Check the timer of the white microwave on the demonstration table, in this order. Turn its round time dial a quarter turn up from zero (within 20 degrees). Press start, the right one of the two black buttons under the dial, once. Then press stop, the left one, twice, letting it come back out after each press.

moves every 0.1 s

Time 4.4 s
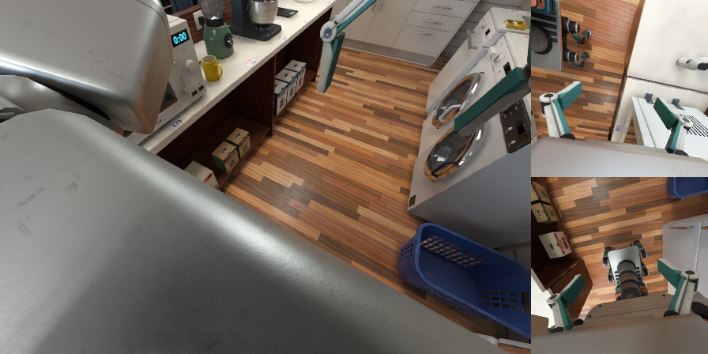C558 R534531294500600500586500449144e605480250 L370557309500600500414500551144e442503353

L500500500500500500497
L506495503500500502500
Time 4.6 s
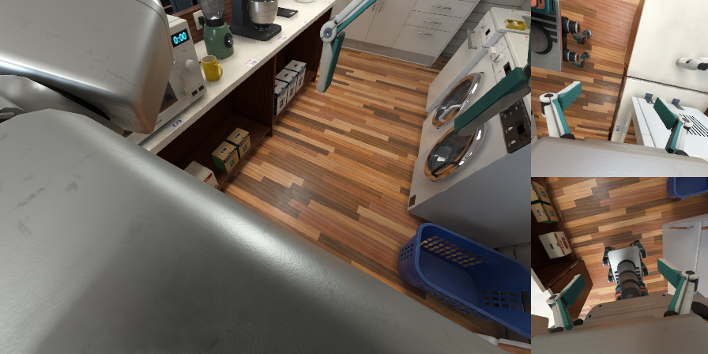C558 R534531294500600500586500449144e605480250 L370557309500600500414500551141e442503353

L515486506499500505491
L527475513499500509500
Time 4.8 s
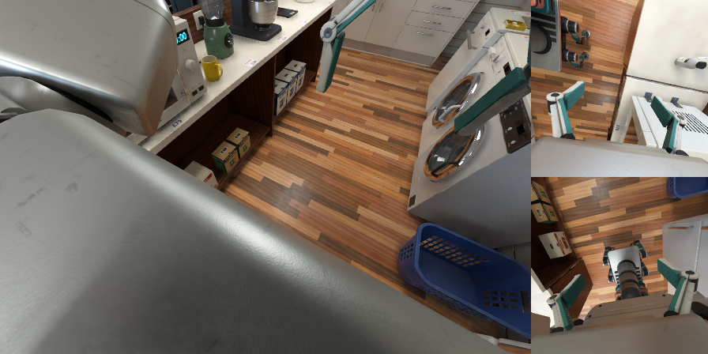C558 R534531293500600500586500449144e605480250 L373555311496600499414497551135e445504353

L538467519499500513492
L544464526499499515500
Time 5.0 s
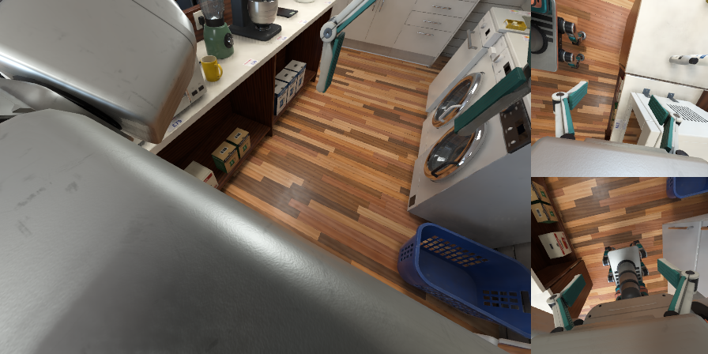C558 R534531294500600500586500449144e605480250 L380549314488599499415490551127e456506352

L545465531500499517491
L542468538500500518500
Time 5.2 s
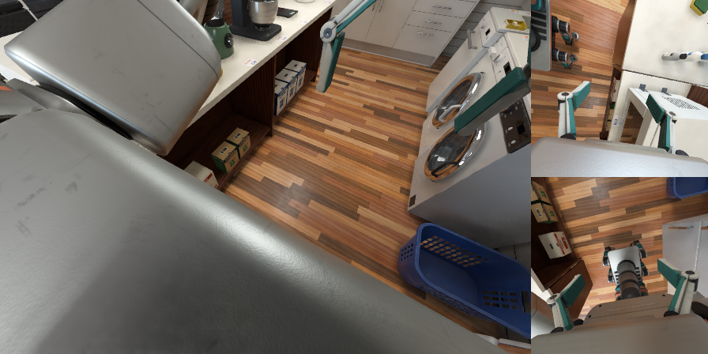C558 R534531294500600500586500449144e605480250 L387542319477597499416481551118e470512349

L538472544501500520489
L533480549502501521500
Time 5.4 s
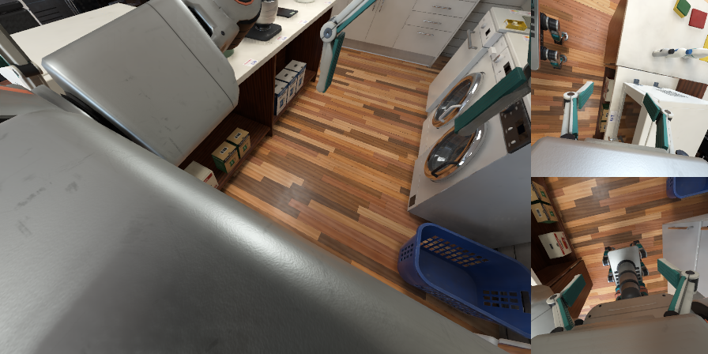C558 R534531294500600500586500449144e605480250 L394537327465594499419470551106e482520345

L528488552504501522500
L520495542504501517500e516563492
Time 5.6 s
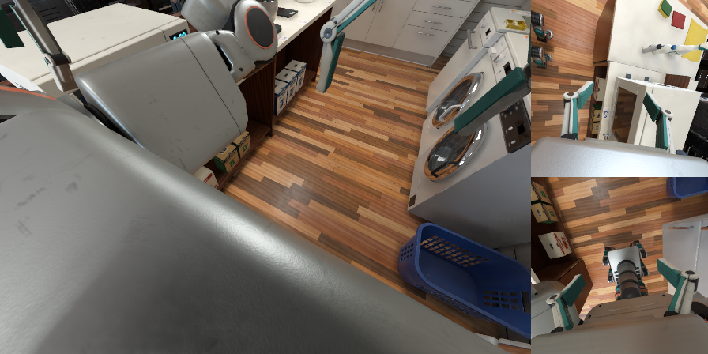C558 R534531293500600500586500449144e605480250 L399536336453588502424458550106e489533342

L511498526e495546503
Le480528512
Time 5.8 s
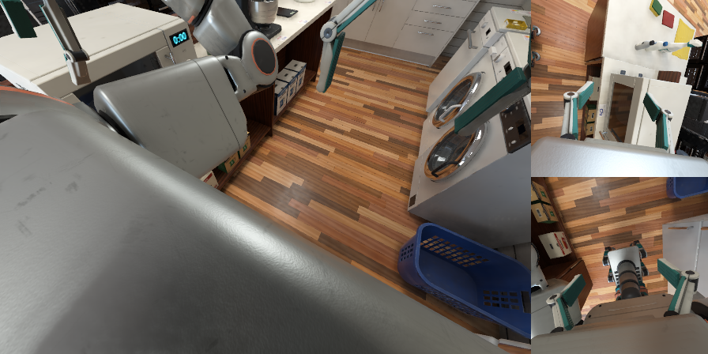C558 R534531294500600500586500449144e605480250 L401535340448585503427454550106e490543342

Le475518515
Le475515514
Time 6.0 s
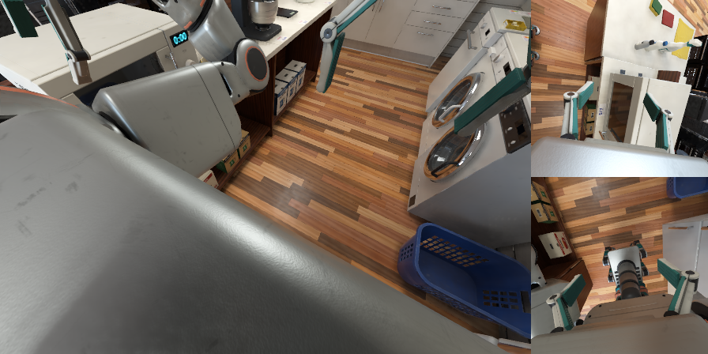C558 R535531294500600500586500449144e605480250 L401535340448585503427454550106e486546344

L502502509501501503489
L509504526502502511500
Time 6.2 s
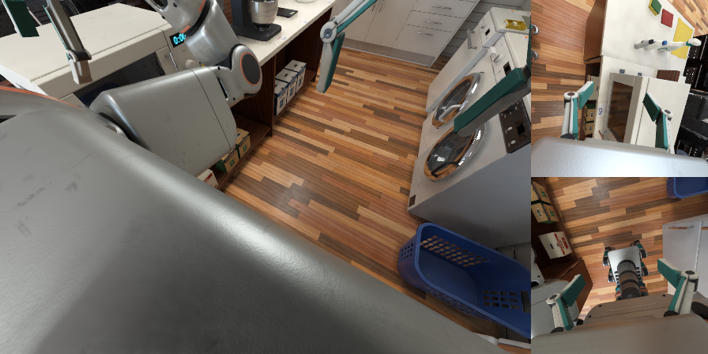C558 R534531294500600500586500449144e605480250 L401536341447584504428452550099e482549346

L517509542503503517477
L524514552504505521500e497573478
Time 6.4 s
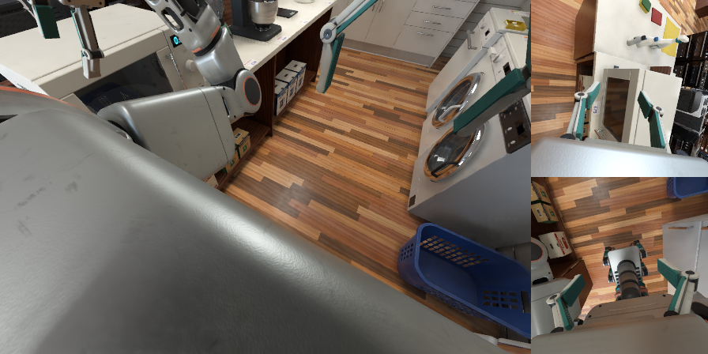C558 R534531294500600500586500449144e605480250 L404537349437578507435443550083e482559344

L528519555504506521489e497571472
L529523555504507519500e497565469
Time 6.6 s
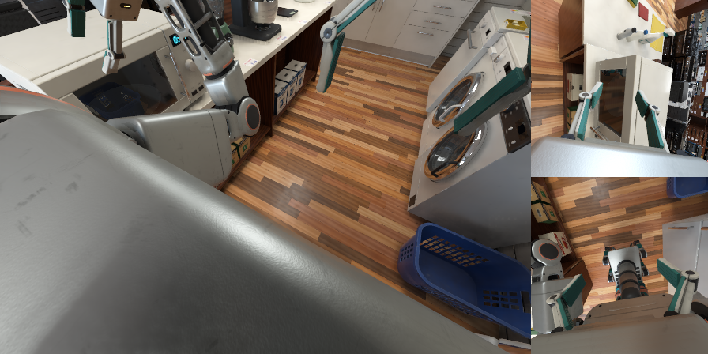C558 R534531293500600500586500449144e605480250 L409540358428569510445434551072e481572340

L530526554504508518500e494558468
L530529553503509517500e490552469
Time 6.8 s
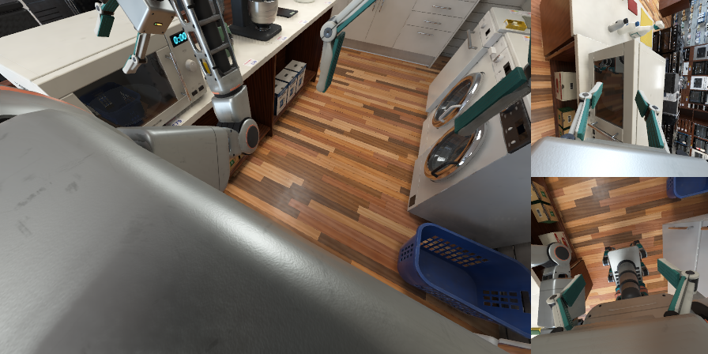C558 R534531293500600500586500449144e605480250 L415545368422560515454427552072e480582334

L530531552503510517500e487547471
L529532552503510516500e480541475
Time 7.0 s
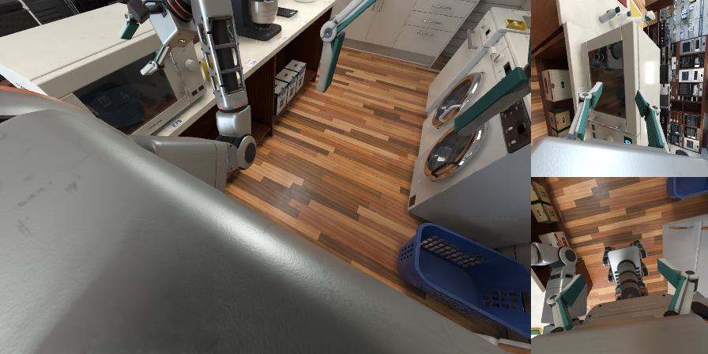C558 R534531293500600500586500449144e605480250 L420550377417552520465423553072e478591329

L529532552503510516497
L528533551503509515500e463531489
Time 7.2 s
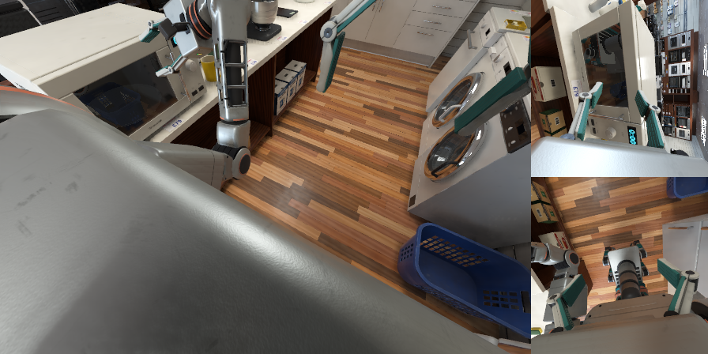C558 R534531294500600500586500449144e605480250 L425556386413543526475419553072e474598326

L528535551503509515500e461526493
L528536550504510515500e459520497
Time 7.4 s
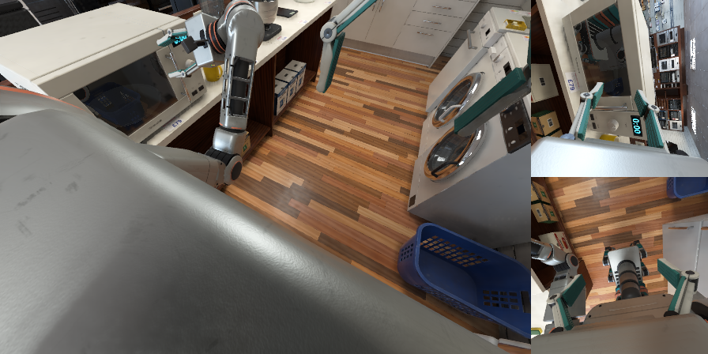C558 R534531293500600500586500449144e605480250 L430562394411535530485416553069e467602324

L528536550504510515500
L527536549504510515500
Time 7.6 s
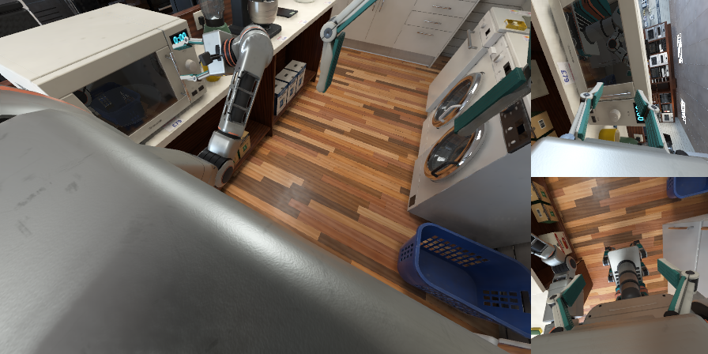C558 R534531294500600500586500449144e605480250 L435568403410525536496414551069e460605324

L526537549504510515500
L526538549504510515500
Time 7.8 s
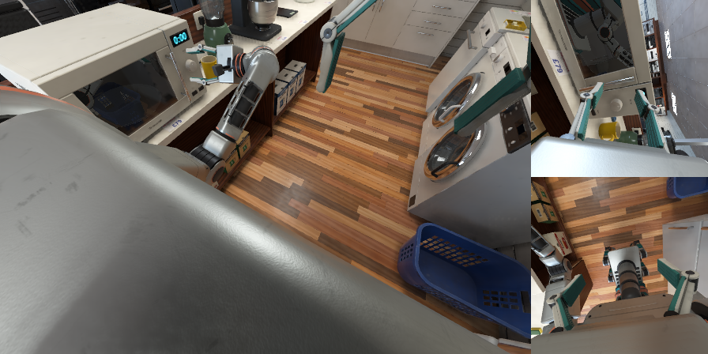C558 R534531294500600500586500449144e605480250 L440575411410516541507413549069e453605326

L524537545503510514500
L520532539503509512500
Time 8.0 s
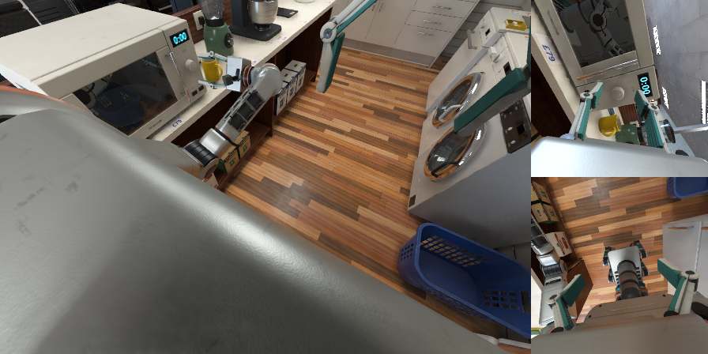C558 R534531294500600500586500449144e605480250 L445581418411507546517413547069e448603330

L515524530502507508500
L509515520502505505500
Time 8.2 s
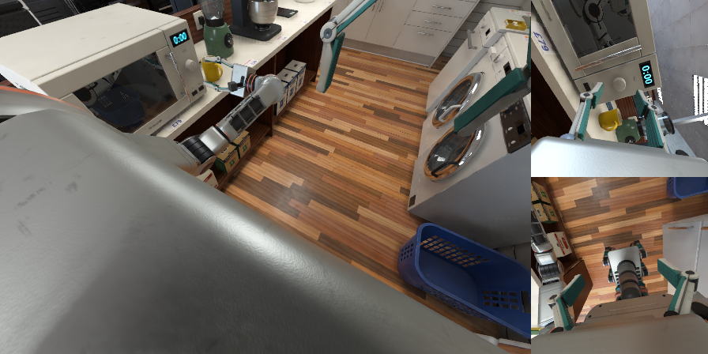C558 R534531294500600500586500449144e605480250 L447586423413502549524414545069e446601332

L505507512
hold
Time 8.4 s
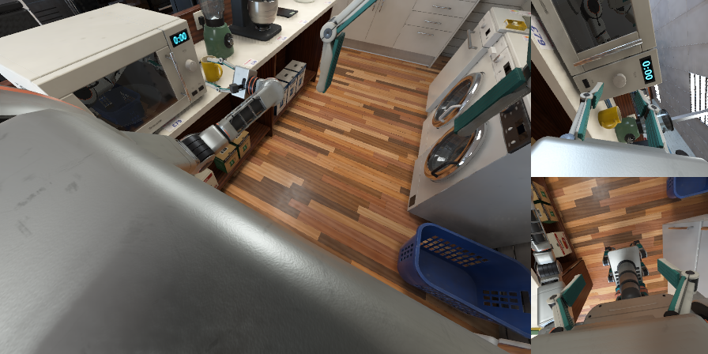C558 R534531294500600500586500449144e605480250 L448587425413500550525414544069e446600333

hold
L500499501500501500500
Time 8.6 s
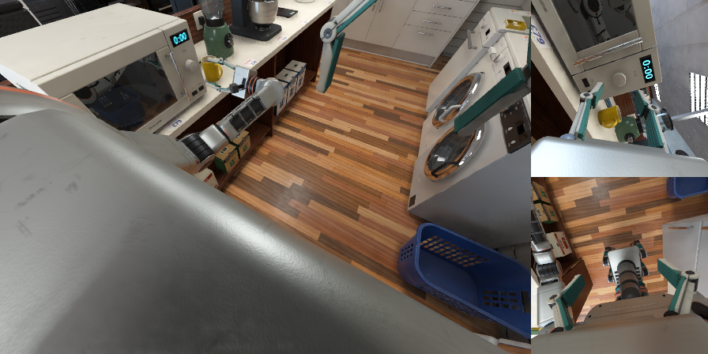C558 R534531294500600500586500449144e605480250 L448587425414500551525414544069e445600334

hold
hold
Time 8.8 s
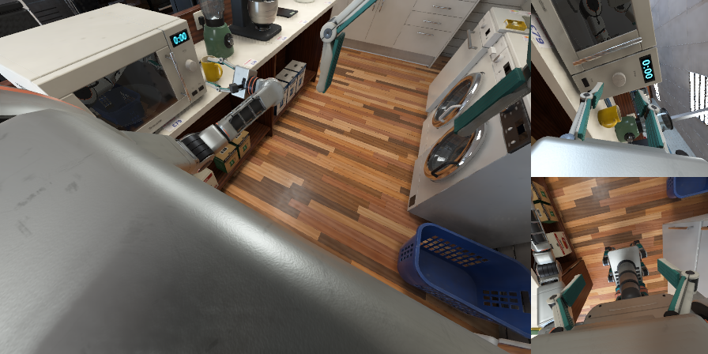C558 R534531294500600500586500449144e605480250 L448587425414500551526414544069e445600334

L490501507
L479501515500500500495
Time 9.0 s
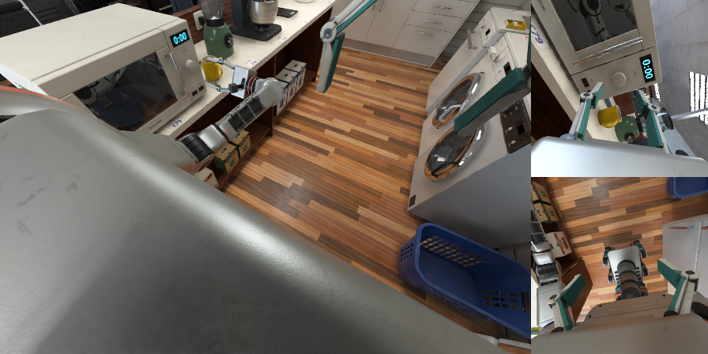C558 R534531294500600500586500449144e605480250 L447587426414500551526414544069e445600334

L465501524
L458501528500500500493
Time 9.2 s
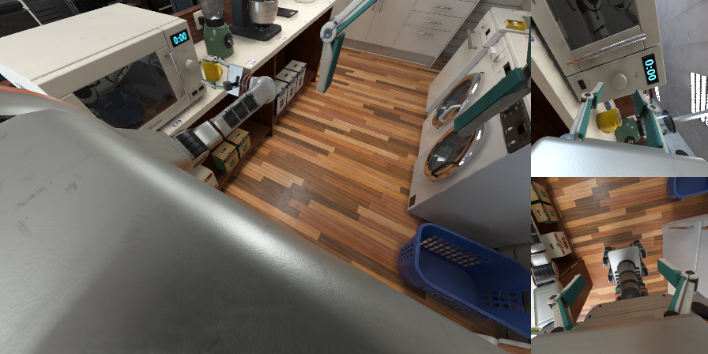C558 R534531294500600500586500449144e605480250 L441587431414500551526414544062e441598336

L459501525
L465500520
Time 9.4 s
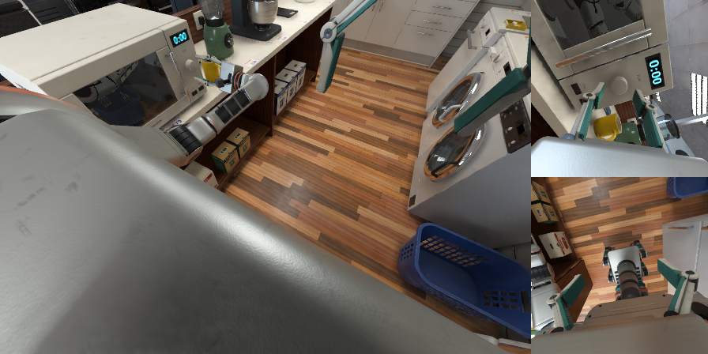C558 R534531294500600500586500449144e605480250 L433587435414500550526414544062e437596338

L475500514
L483499510
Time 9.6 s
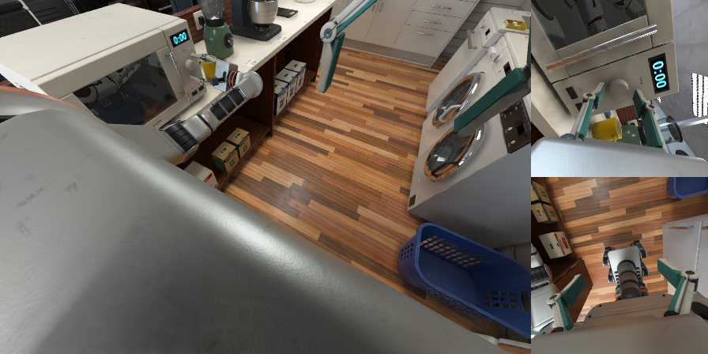C558 R534531294500600500586500449144e605480250 L429587438414500550526414544062e434594339

Le491496503
hold
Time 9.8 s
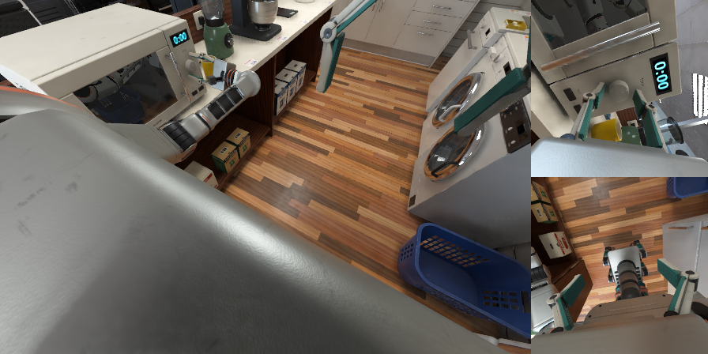C558 R534531294500600500586500449144e605480250 L428587439414500551526414544062e432594339

hold
L500500500500501500468
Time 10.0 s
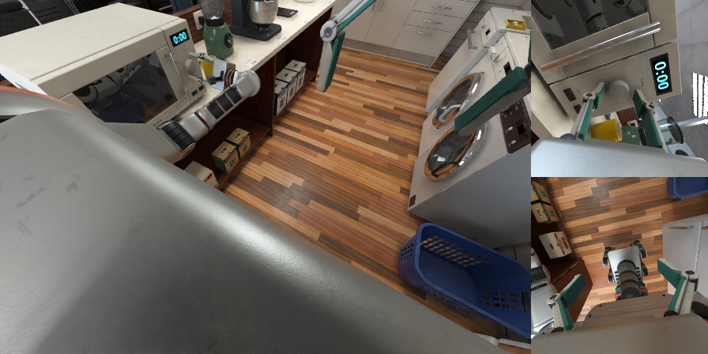C558 R534531293500600500586500449144e605480250 L428587439414500551526414543062e431593340

L500500500
hold
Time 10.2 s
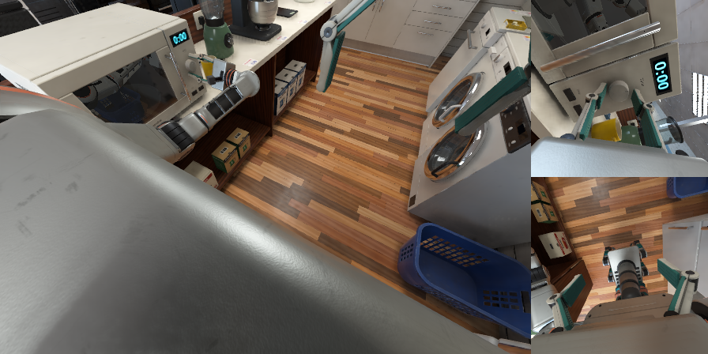C558 R534531293500600500586500449144e605480250 L428587439414500551526414543044e431593340

hold
L501498501500500500500
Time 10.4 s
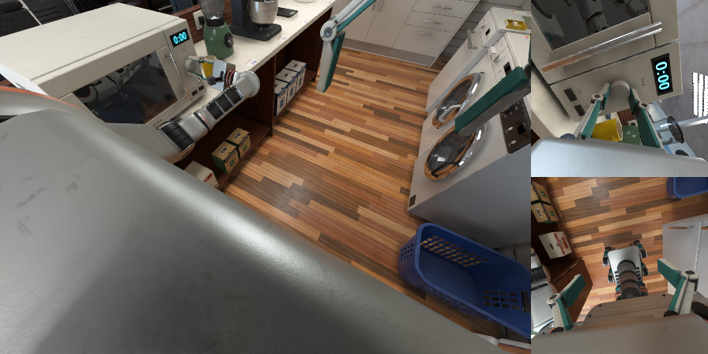C558 R534531293500600500586500449144e605480250 L428587438414500551526414544040e431593339

hold
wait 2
L501499501481500511500
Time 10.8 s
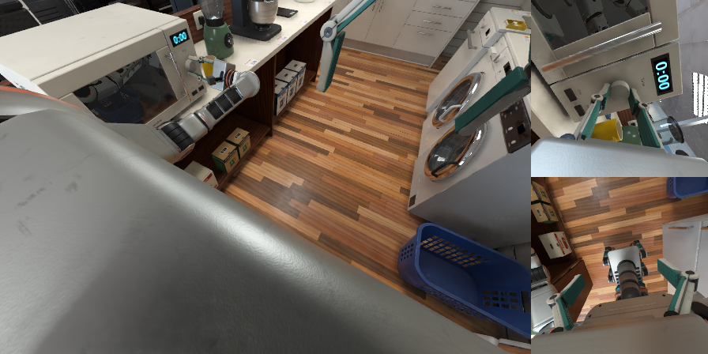C558 R534531293500600500586500449144e605480250 L428588438414500551526414544040e431593339

L501499501462500522500
L501498501447500530500
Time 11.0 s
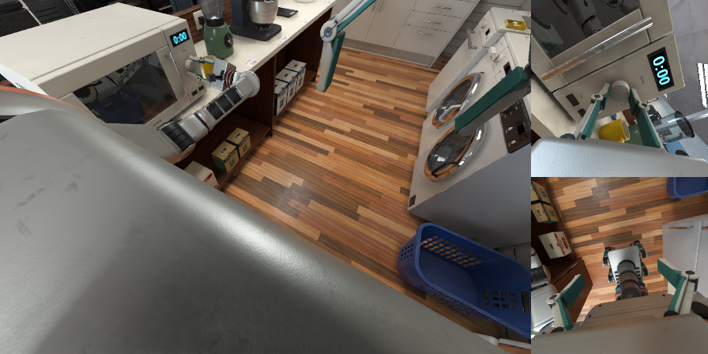C558 R534531293500600500586500449144e605480250 L428588438414500551534426558040e431594339

L501498501444500532500e504501499
L501498501443500533500
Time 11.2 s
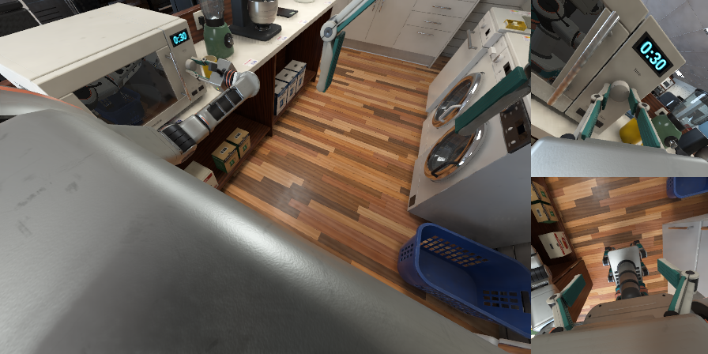C558 R534531293500600500586500449144e605480250 L428588438414500551546456577040e432595339

L501498502443500533500
L501498502443500533500e506501499
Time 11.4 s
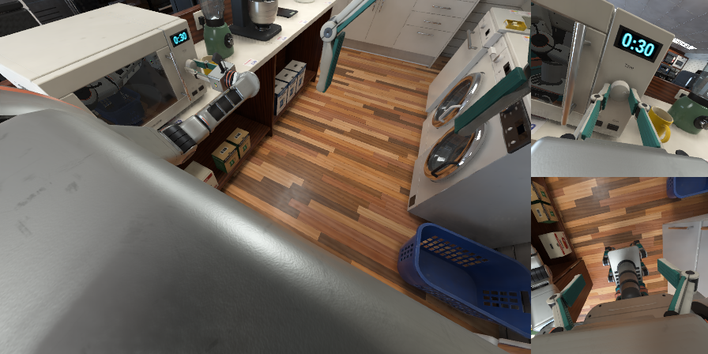C558 R534531294500600500586500449144e605480250 L428588438414500551551494586040e433595338

L502498502446500531500
L502498502462500523500
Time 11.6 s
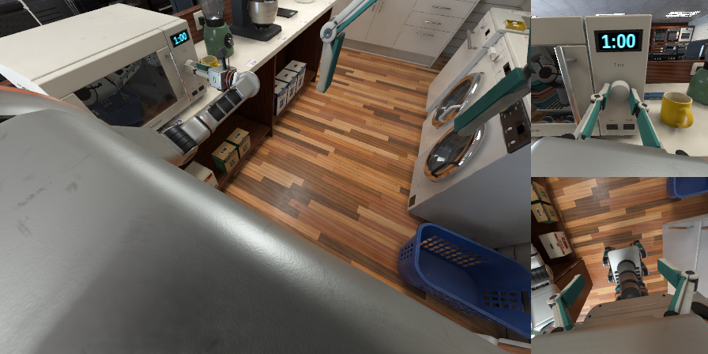C558 R534531294500600500586500449144e605480250 L427588438414501551549532581040e433596338

L502498503480500513500
L502498503
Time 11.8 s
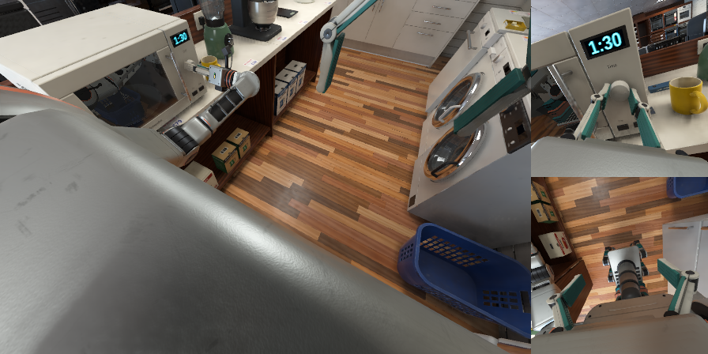C558 R534531294500600500586500449144e605480250 L427588438414501551545549575040e434596338

hold
hold
L500501501500500500500
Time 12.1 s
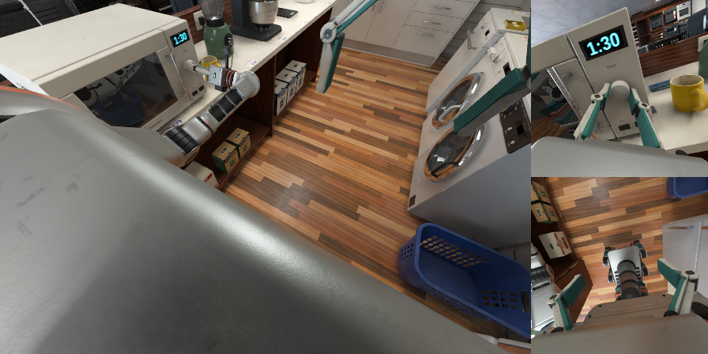C558 R534531294500600500586500449144e605480250 L427588438414501551544551574040e434596338

hold
hold
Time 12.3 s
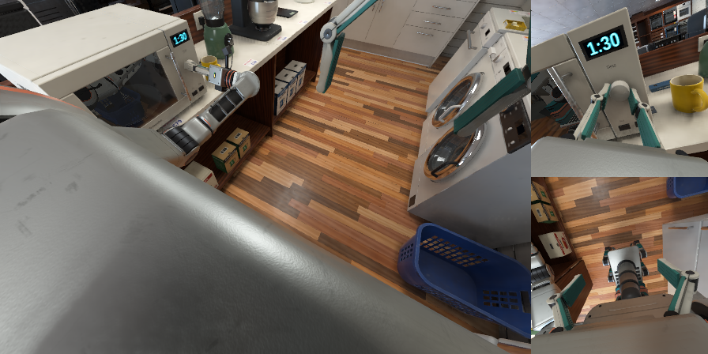C558 R534531294500600500586500449144e605480250 L427588438414501551544550574040e434596337

hold
L500500500
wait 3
L500500500500500500515
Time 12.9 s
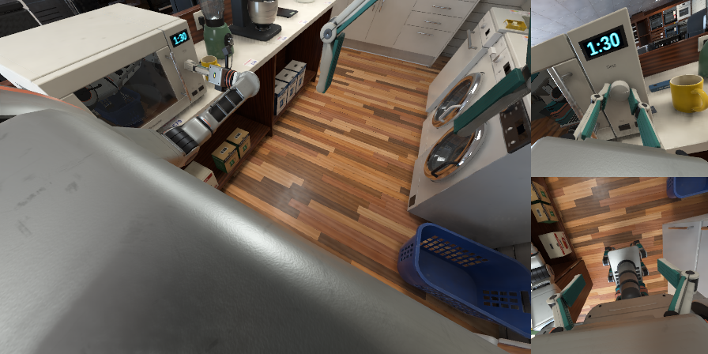C558 R534531294500600500586500449144e605480250 L427588438414501551544551574040e434596337

L500500500500500500513
hold
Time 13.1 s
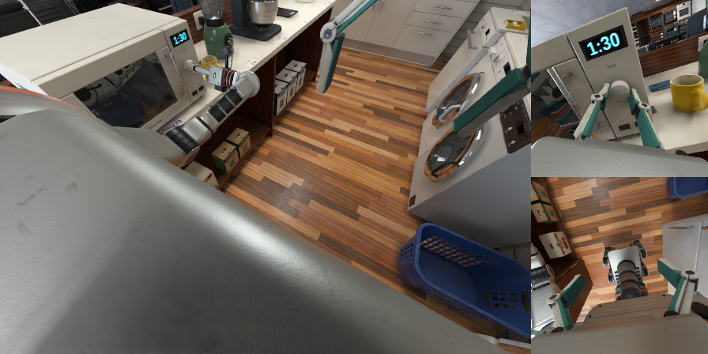C558 R534531294500600500586500449144e605480250 L427588438414501551544551574046e434596337

hold
hold
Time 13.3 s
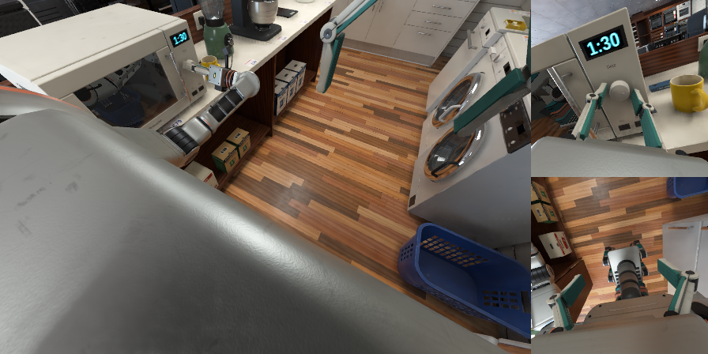C558 R534531294500600500586500449144e605480250 L427588438414501551544551574054e434596337

L506501498
L515502495
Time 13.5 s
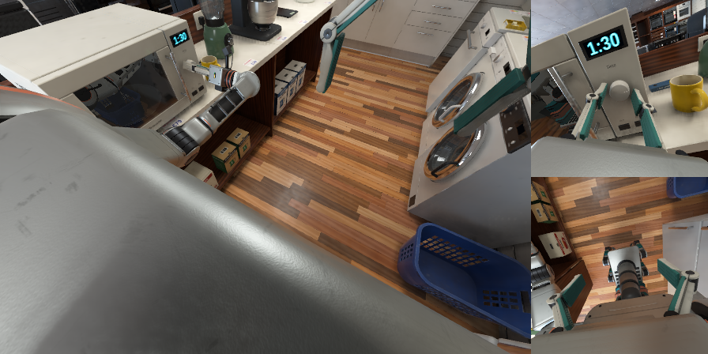C558 R534531294500600500586500449144e605480250 L428588438414501551544550574053e434596337

L525510492500501501500
L530523491500501501477
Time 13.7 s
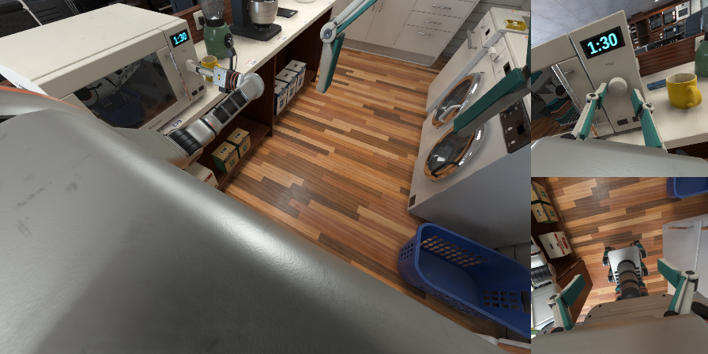C558 R534531294500600500586500449144e605480250 L433590436414500551544551574053e437597337

L526538495
L516548502500500500460
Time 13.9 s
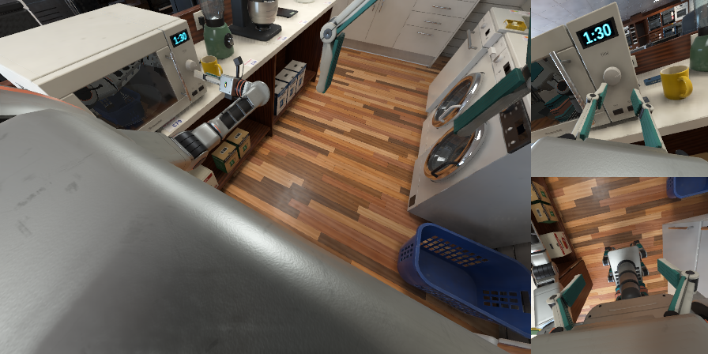C558 R534531294500600500586500449144e605480250 L437597435414500551544551574046e440599335

L502549511500499500460
L491548517500500500464
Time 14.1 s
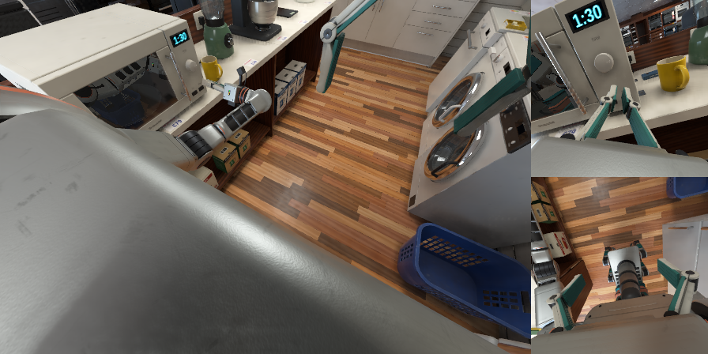C558 R534531294500600500586500449144e605480250 L437605437414499551543551574008e444598335

L484538518
L481527516
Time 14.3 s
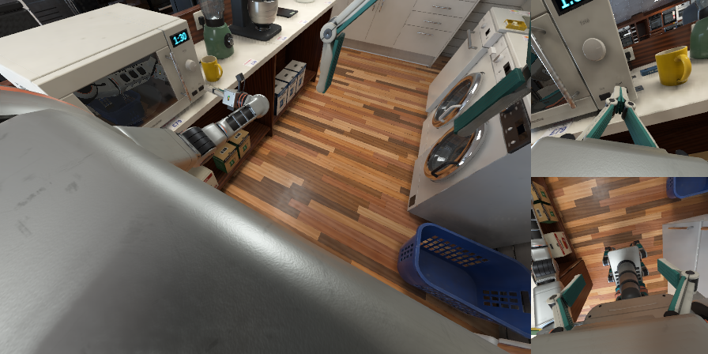C558 R534531294500600500586500449144e605480250 L435612440414499551543551575000e447596337

L485514512
L491505507
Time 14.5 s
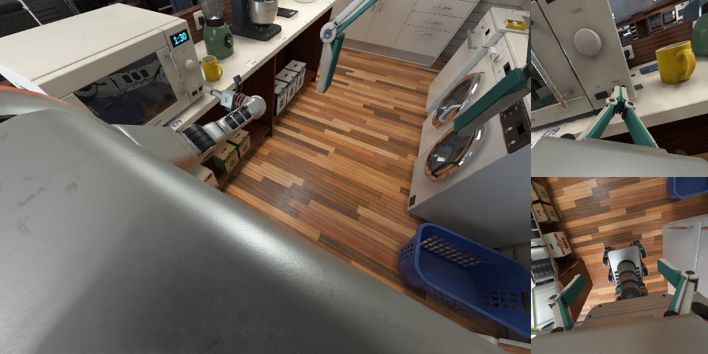C558 R534531294500600500586500449144e605480250 L432614442414499551543551574000e447595338

L497501503
hold
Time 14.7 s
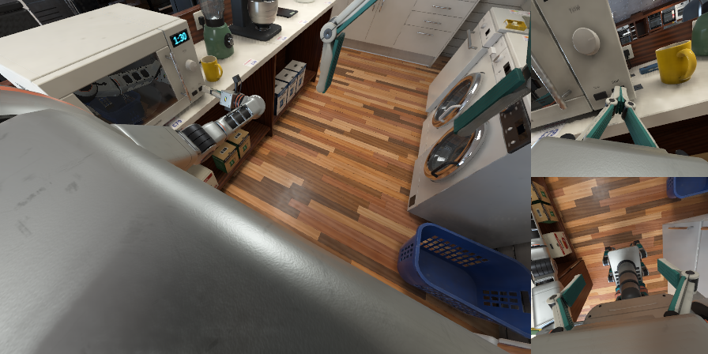C558 R534531294500600500586500449144e605480250 L432614443414500551544551574000e447594338

hold
L499500501
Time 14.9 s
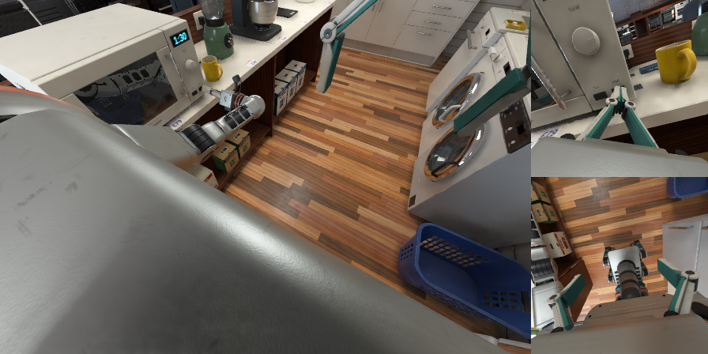C558 R534531294500600500586500449144e605480250 L432614443414500551544551574000e447595338

L496500503
L492500505
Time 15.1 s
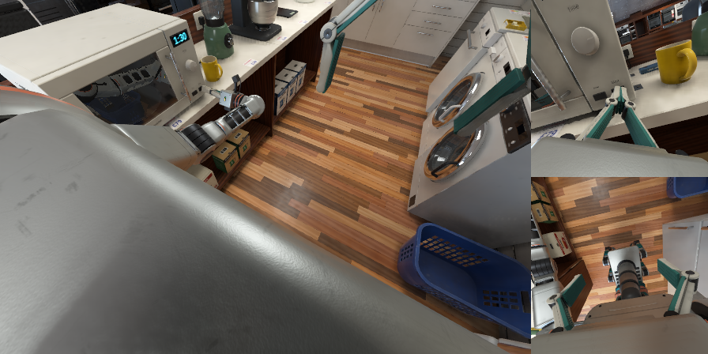C558 R534531294500600500586500449144e605480250 L431614443414500551544551574000e447594338

L490500505
L492500504
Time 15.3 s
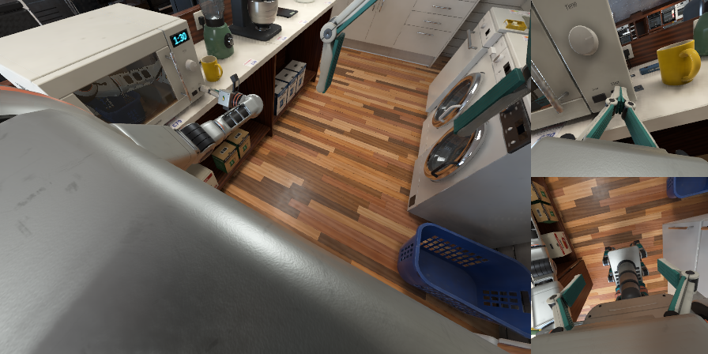C558 R534531294500600500586500449144e605480250 L429614444414500551544551574000e446594339

L501500499
L508500495
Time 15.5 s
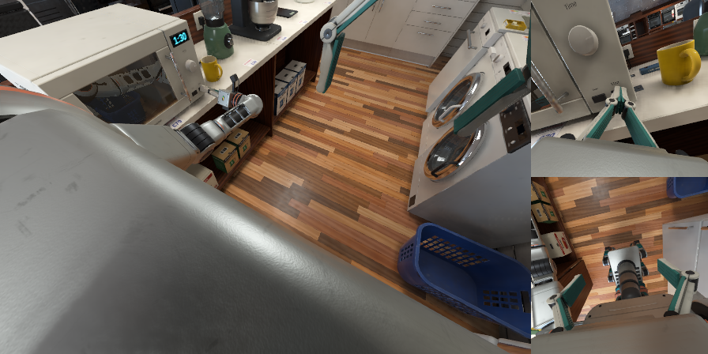C558 R534531294500600500586500449144e605480250 L429614444414500551544551574000e446594339

L509500495e501500500
hold
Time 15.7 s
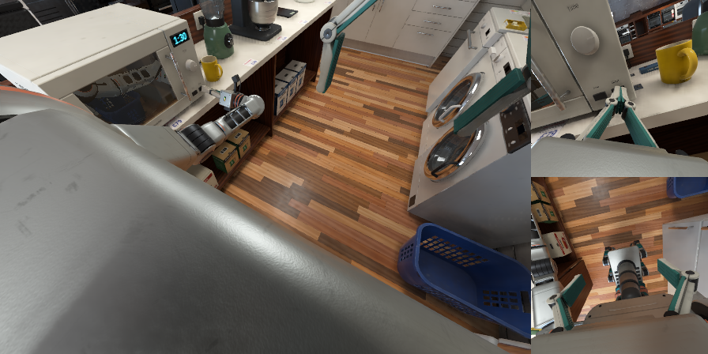C558 R534531294500600500586500449144e605480250 L431614443414500551544551574000e447595338

hold
hold
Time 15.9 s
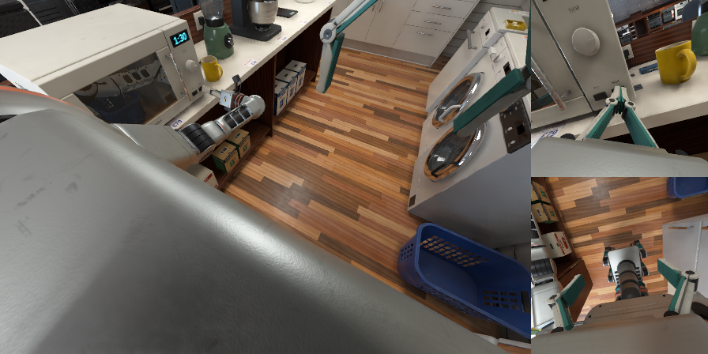C558 R534531294500600500586500449144e605480250 L431614443414500551544551574000e446594339

L500501500
hold
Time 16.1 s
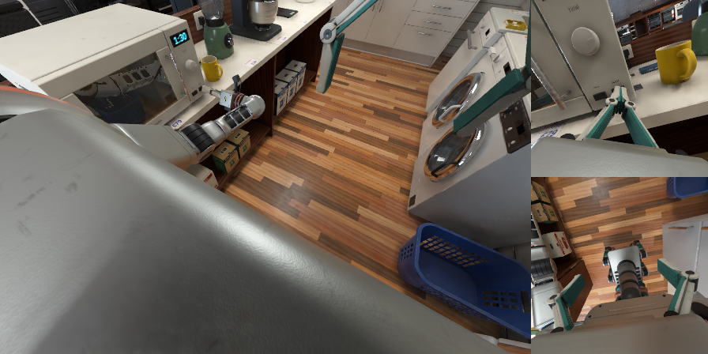C558 R534531294500600500586500449144e605480250 L431614443414500551544551574000e446594339

L499500496
L494500486
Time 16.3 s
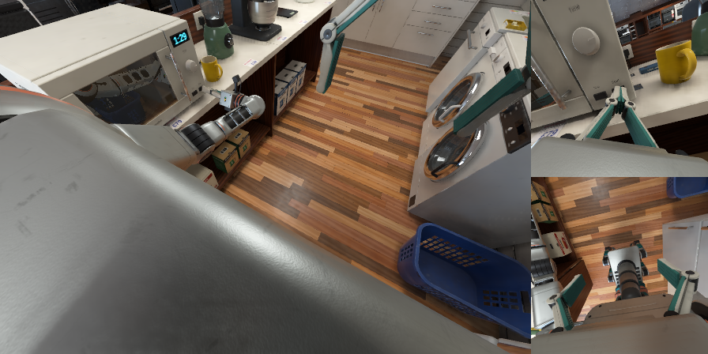C558 R534531294500600500586500449144e605480250 L431614442414500551544551574000e446594338

L488500476
L483500474
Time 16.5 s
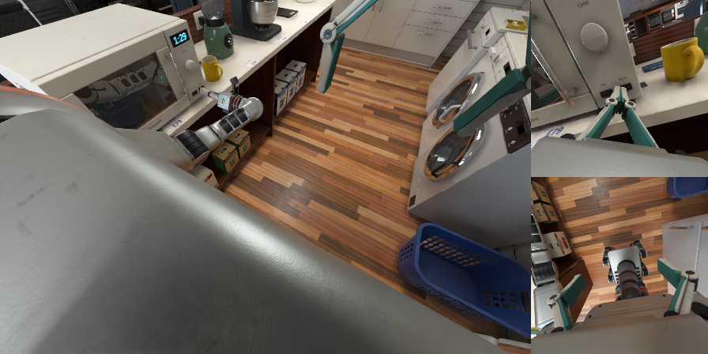C558 R535531294500600500586500449144e605480250 L429614438414500552545551574000e441598336

L483500479
L485500490
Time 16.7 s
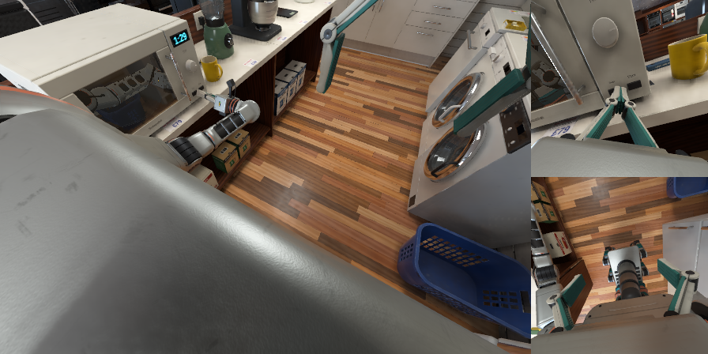C558 R535531294500600500586500449144e605480250 L426614434415500552545551573000e435602333

L488500499
L490499504
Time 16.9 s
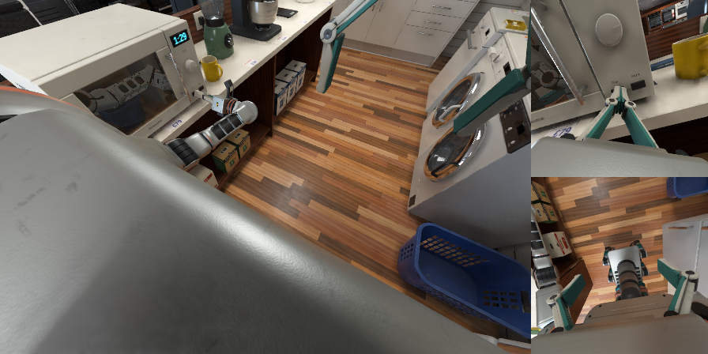C558 R534531294500600500586500449144e605480250 L424614435414500552544551574000e433602332

L494500504
L500500500
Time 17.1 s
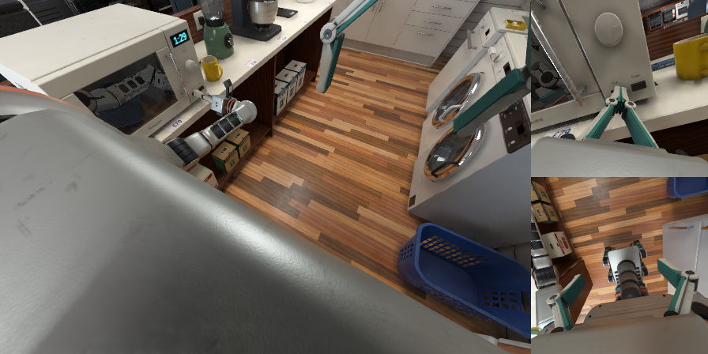C558 R534531294500600500586500449144e605480250 L423614435414500551544551574000e433602332

L504500498
L506500497
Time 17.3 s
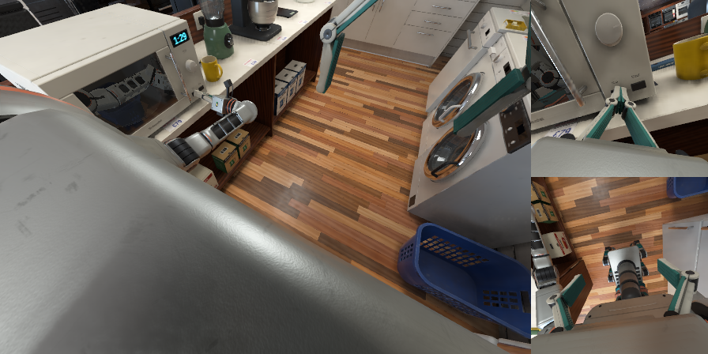C558 R534531294500600500586500449144e605480250 L424614434414500551544551574000e433602332

L505500497
L500500500
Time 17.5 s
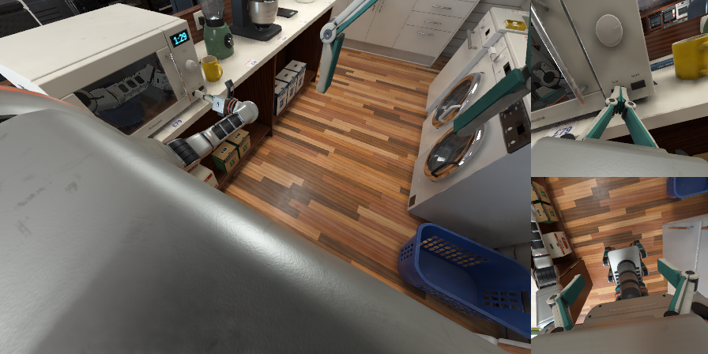C558 R534531294500600500586500449144e605480250 L425614434414500551544551574000e434602332

L495500503
L492500505
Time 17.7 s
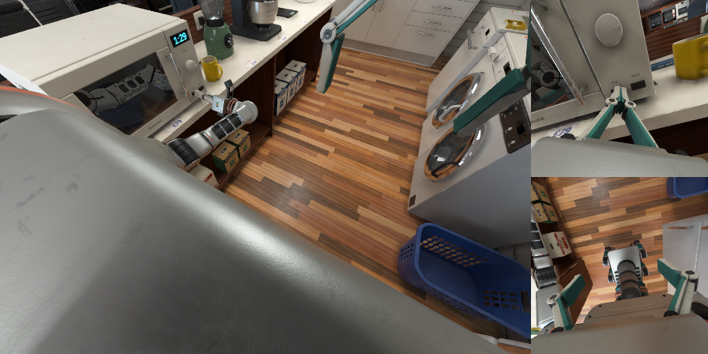C558 R534531294500600500586500449144e605480250 L424614435414500551544551574000e434602332

hold
L503500498
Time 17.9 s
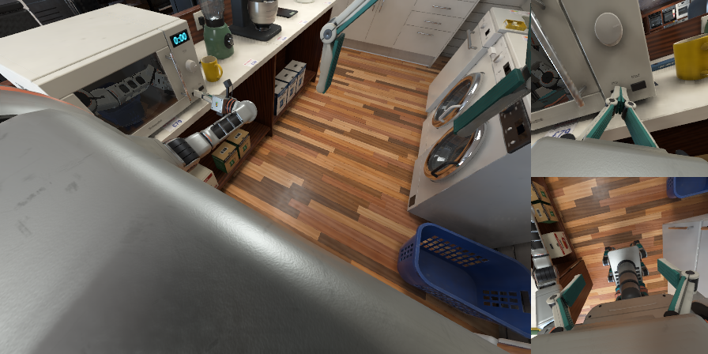C558 R534531294500600500586500449144e605480250 L424614435414500551544551574000e433602332

L508500495
L509500495
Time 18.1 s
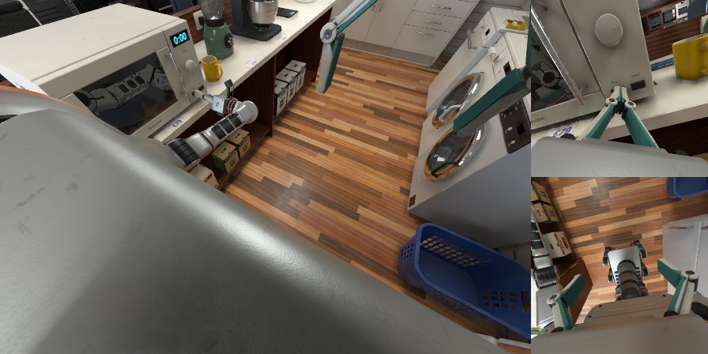C558 R535531294500600500586500449144e605480250 L425614434414500551544551574000e434602332

hold
hold
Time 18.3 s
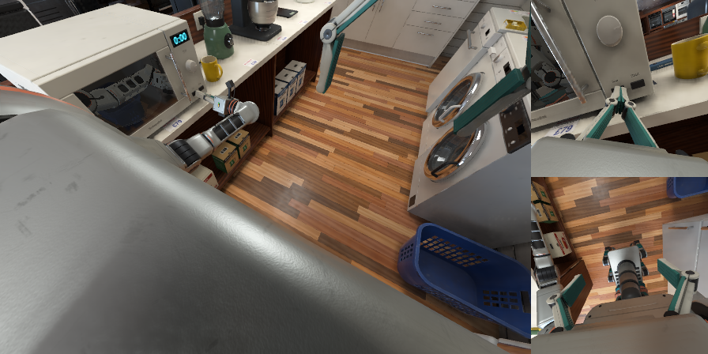C558 R534531294500600500586500449144e605480250 L426614434414500551544551574000e434603331

L500500500
hold
L504498497e499499501
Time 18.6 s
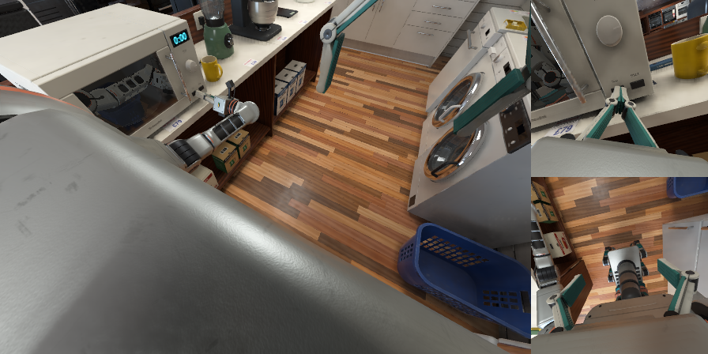C558 R534531294500600500586500449144e605480250 L426614433414500551544551574000e434603331

L516492490e503502499
L530486483500500500540
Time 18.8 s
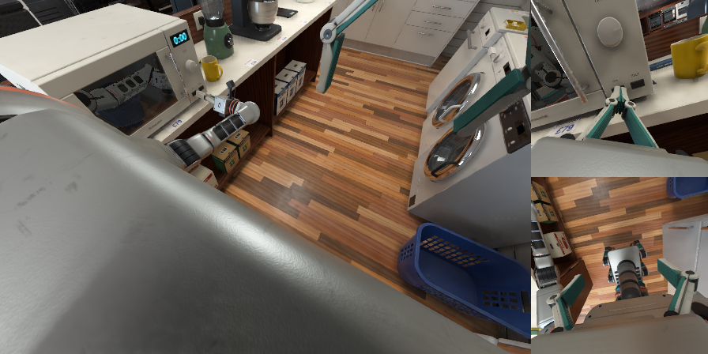C558 R534531294500600500586500449144e605480250 L427614432414500551544551574000e434603331

L544480475500500499540
L548478472500500500540
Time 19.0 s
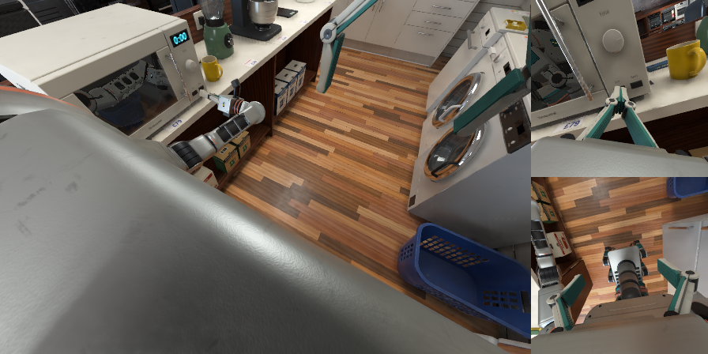C558 R534531294500600500586500449144e605480250 L434610429414500552545551574000e437604330

L544480474500499500540
L534485480500499501540
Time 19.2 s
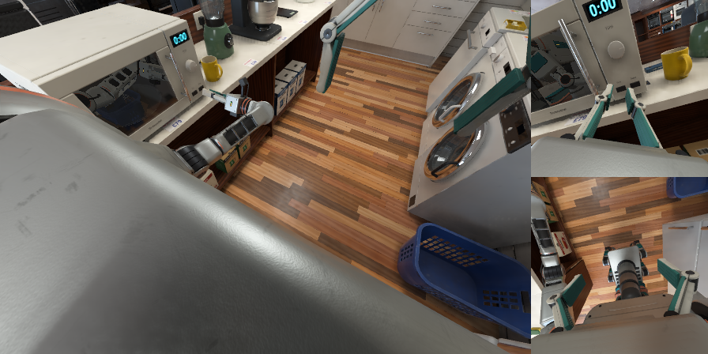C558 R534531294500600500586500449144e605480250 L442607424415501552545551573040e441606327

L520491489500499500540
L509496495501499500540
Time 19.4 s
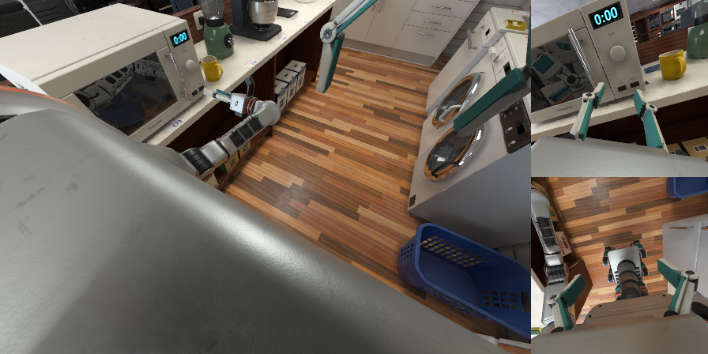C558 R534531294500600500586500449144e605480250 L447605421414501552545551574075e445607326

L501499499501499500540
L500500500500500501540
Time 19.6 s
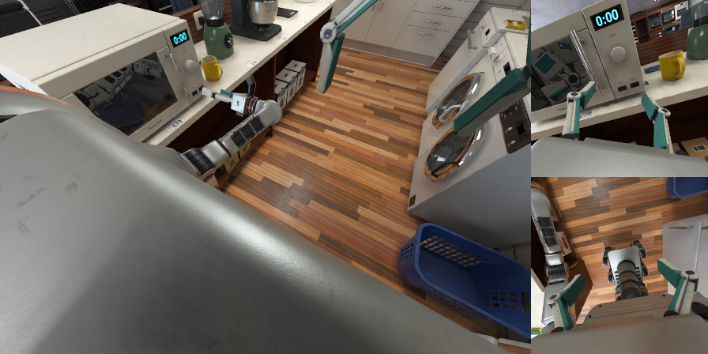C558 R534531294500600500586500449144e605480250 L447604421414500551544550574108e446607326

L500500500500500501536
L500500500
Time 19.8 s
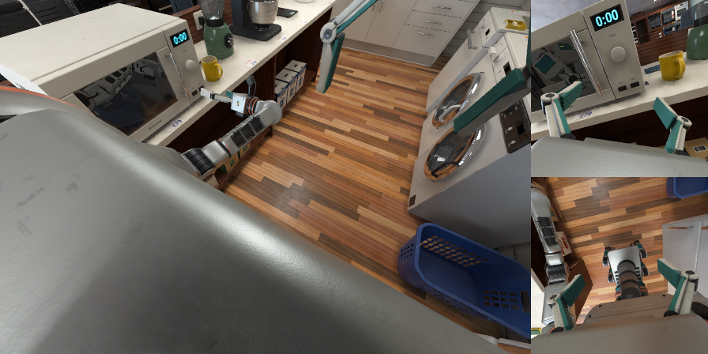C558 R534531294500600500586500449144e605480250 L447604421414500551544551574144e446607326

hold
hold
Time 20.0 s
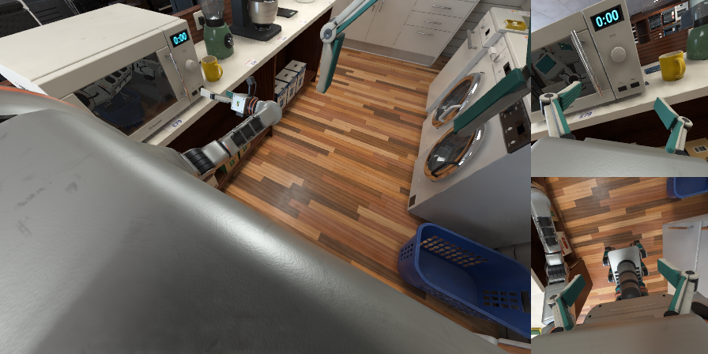C558 R534531294500600500586500449144e605480250 L447604421414500551544551574144e446607326

hold
hold
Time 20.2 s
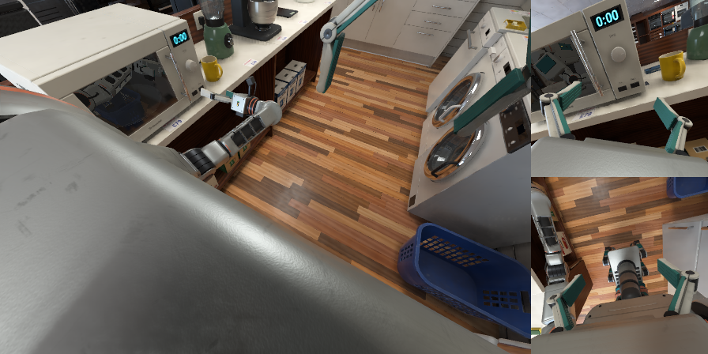C558 R534531294500600500586500449144e605480250 L447604421414500551544551574144e446607326

hold
hold
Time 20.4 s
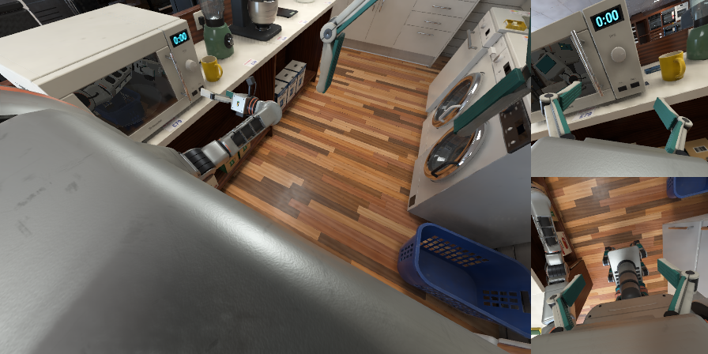C558 R534531294500600500586500449144e605480250 L447604421414500551544551574144e446607326

hold
hold
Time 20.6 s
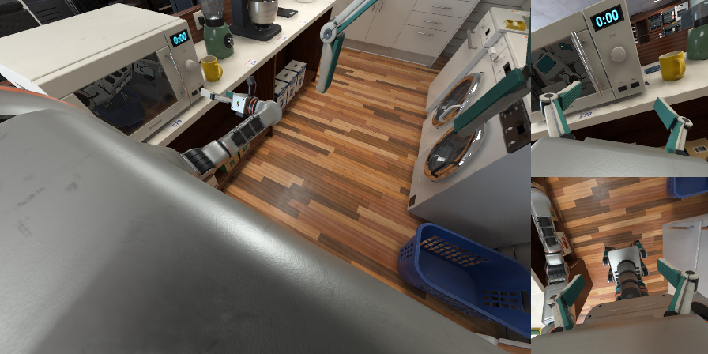C558 R534531294500600500586500449144e605480250 L447604421414500551544551574144e446607326

done
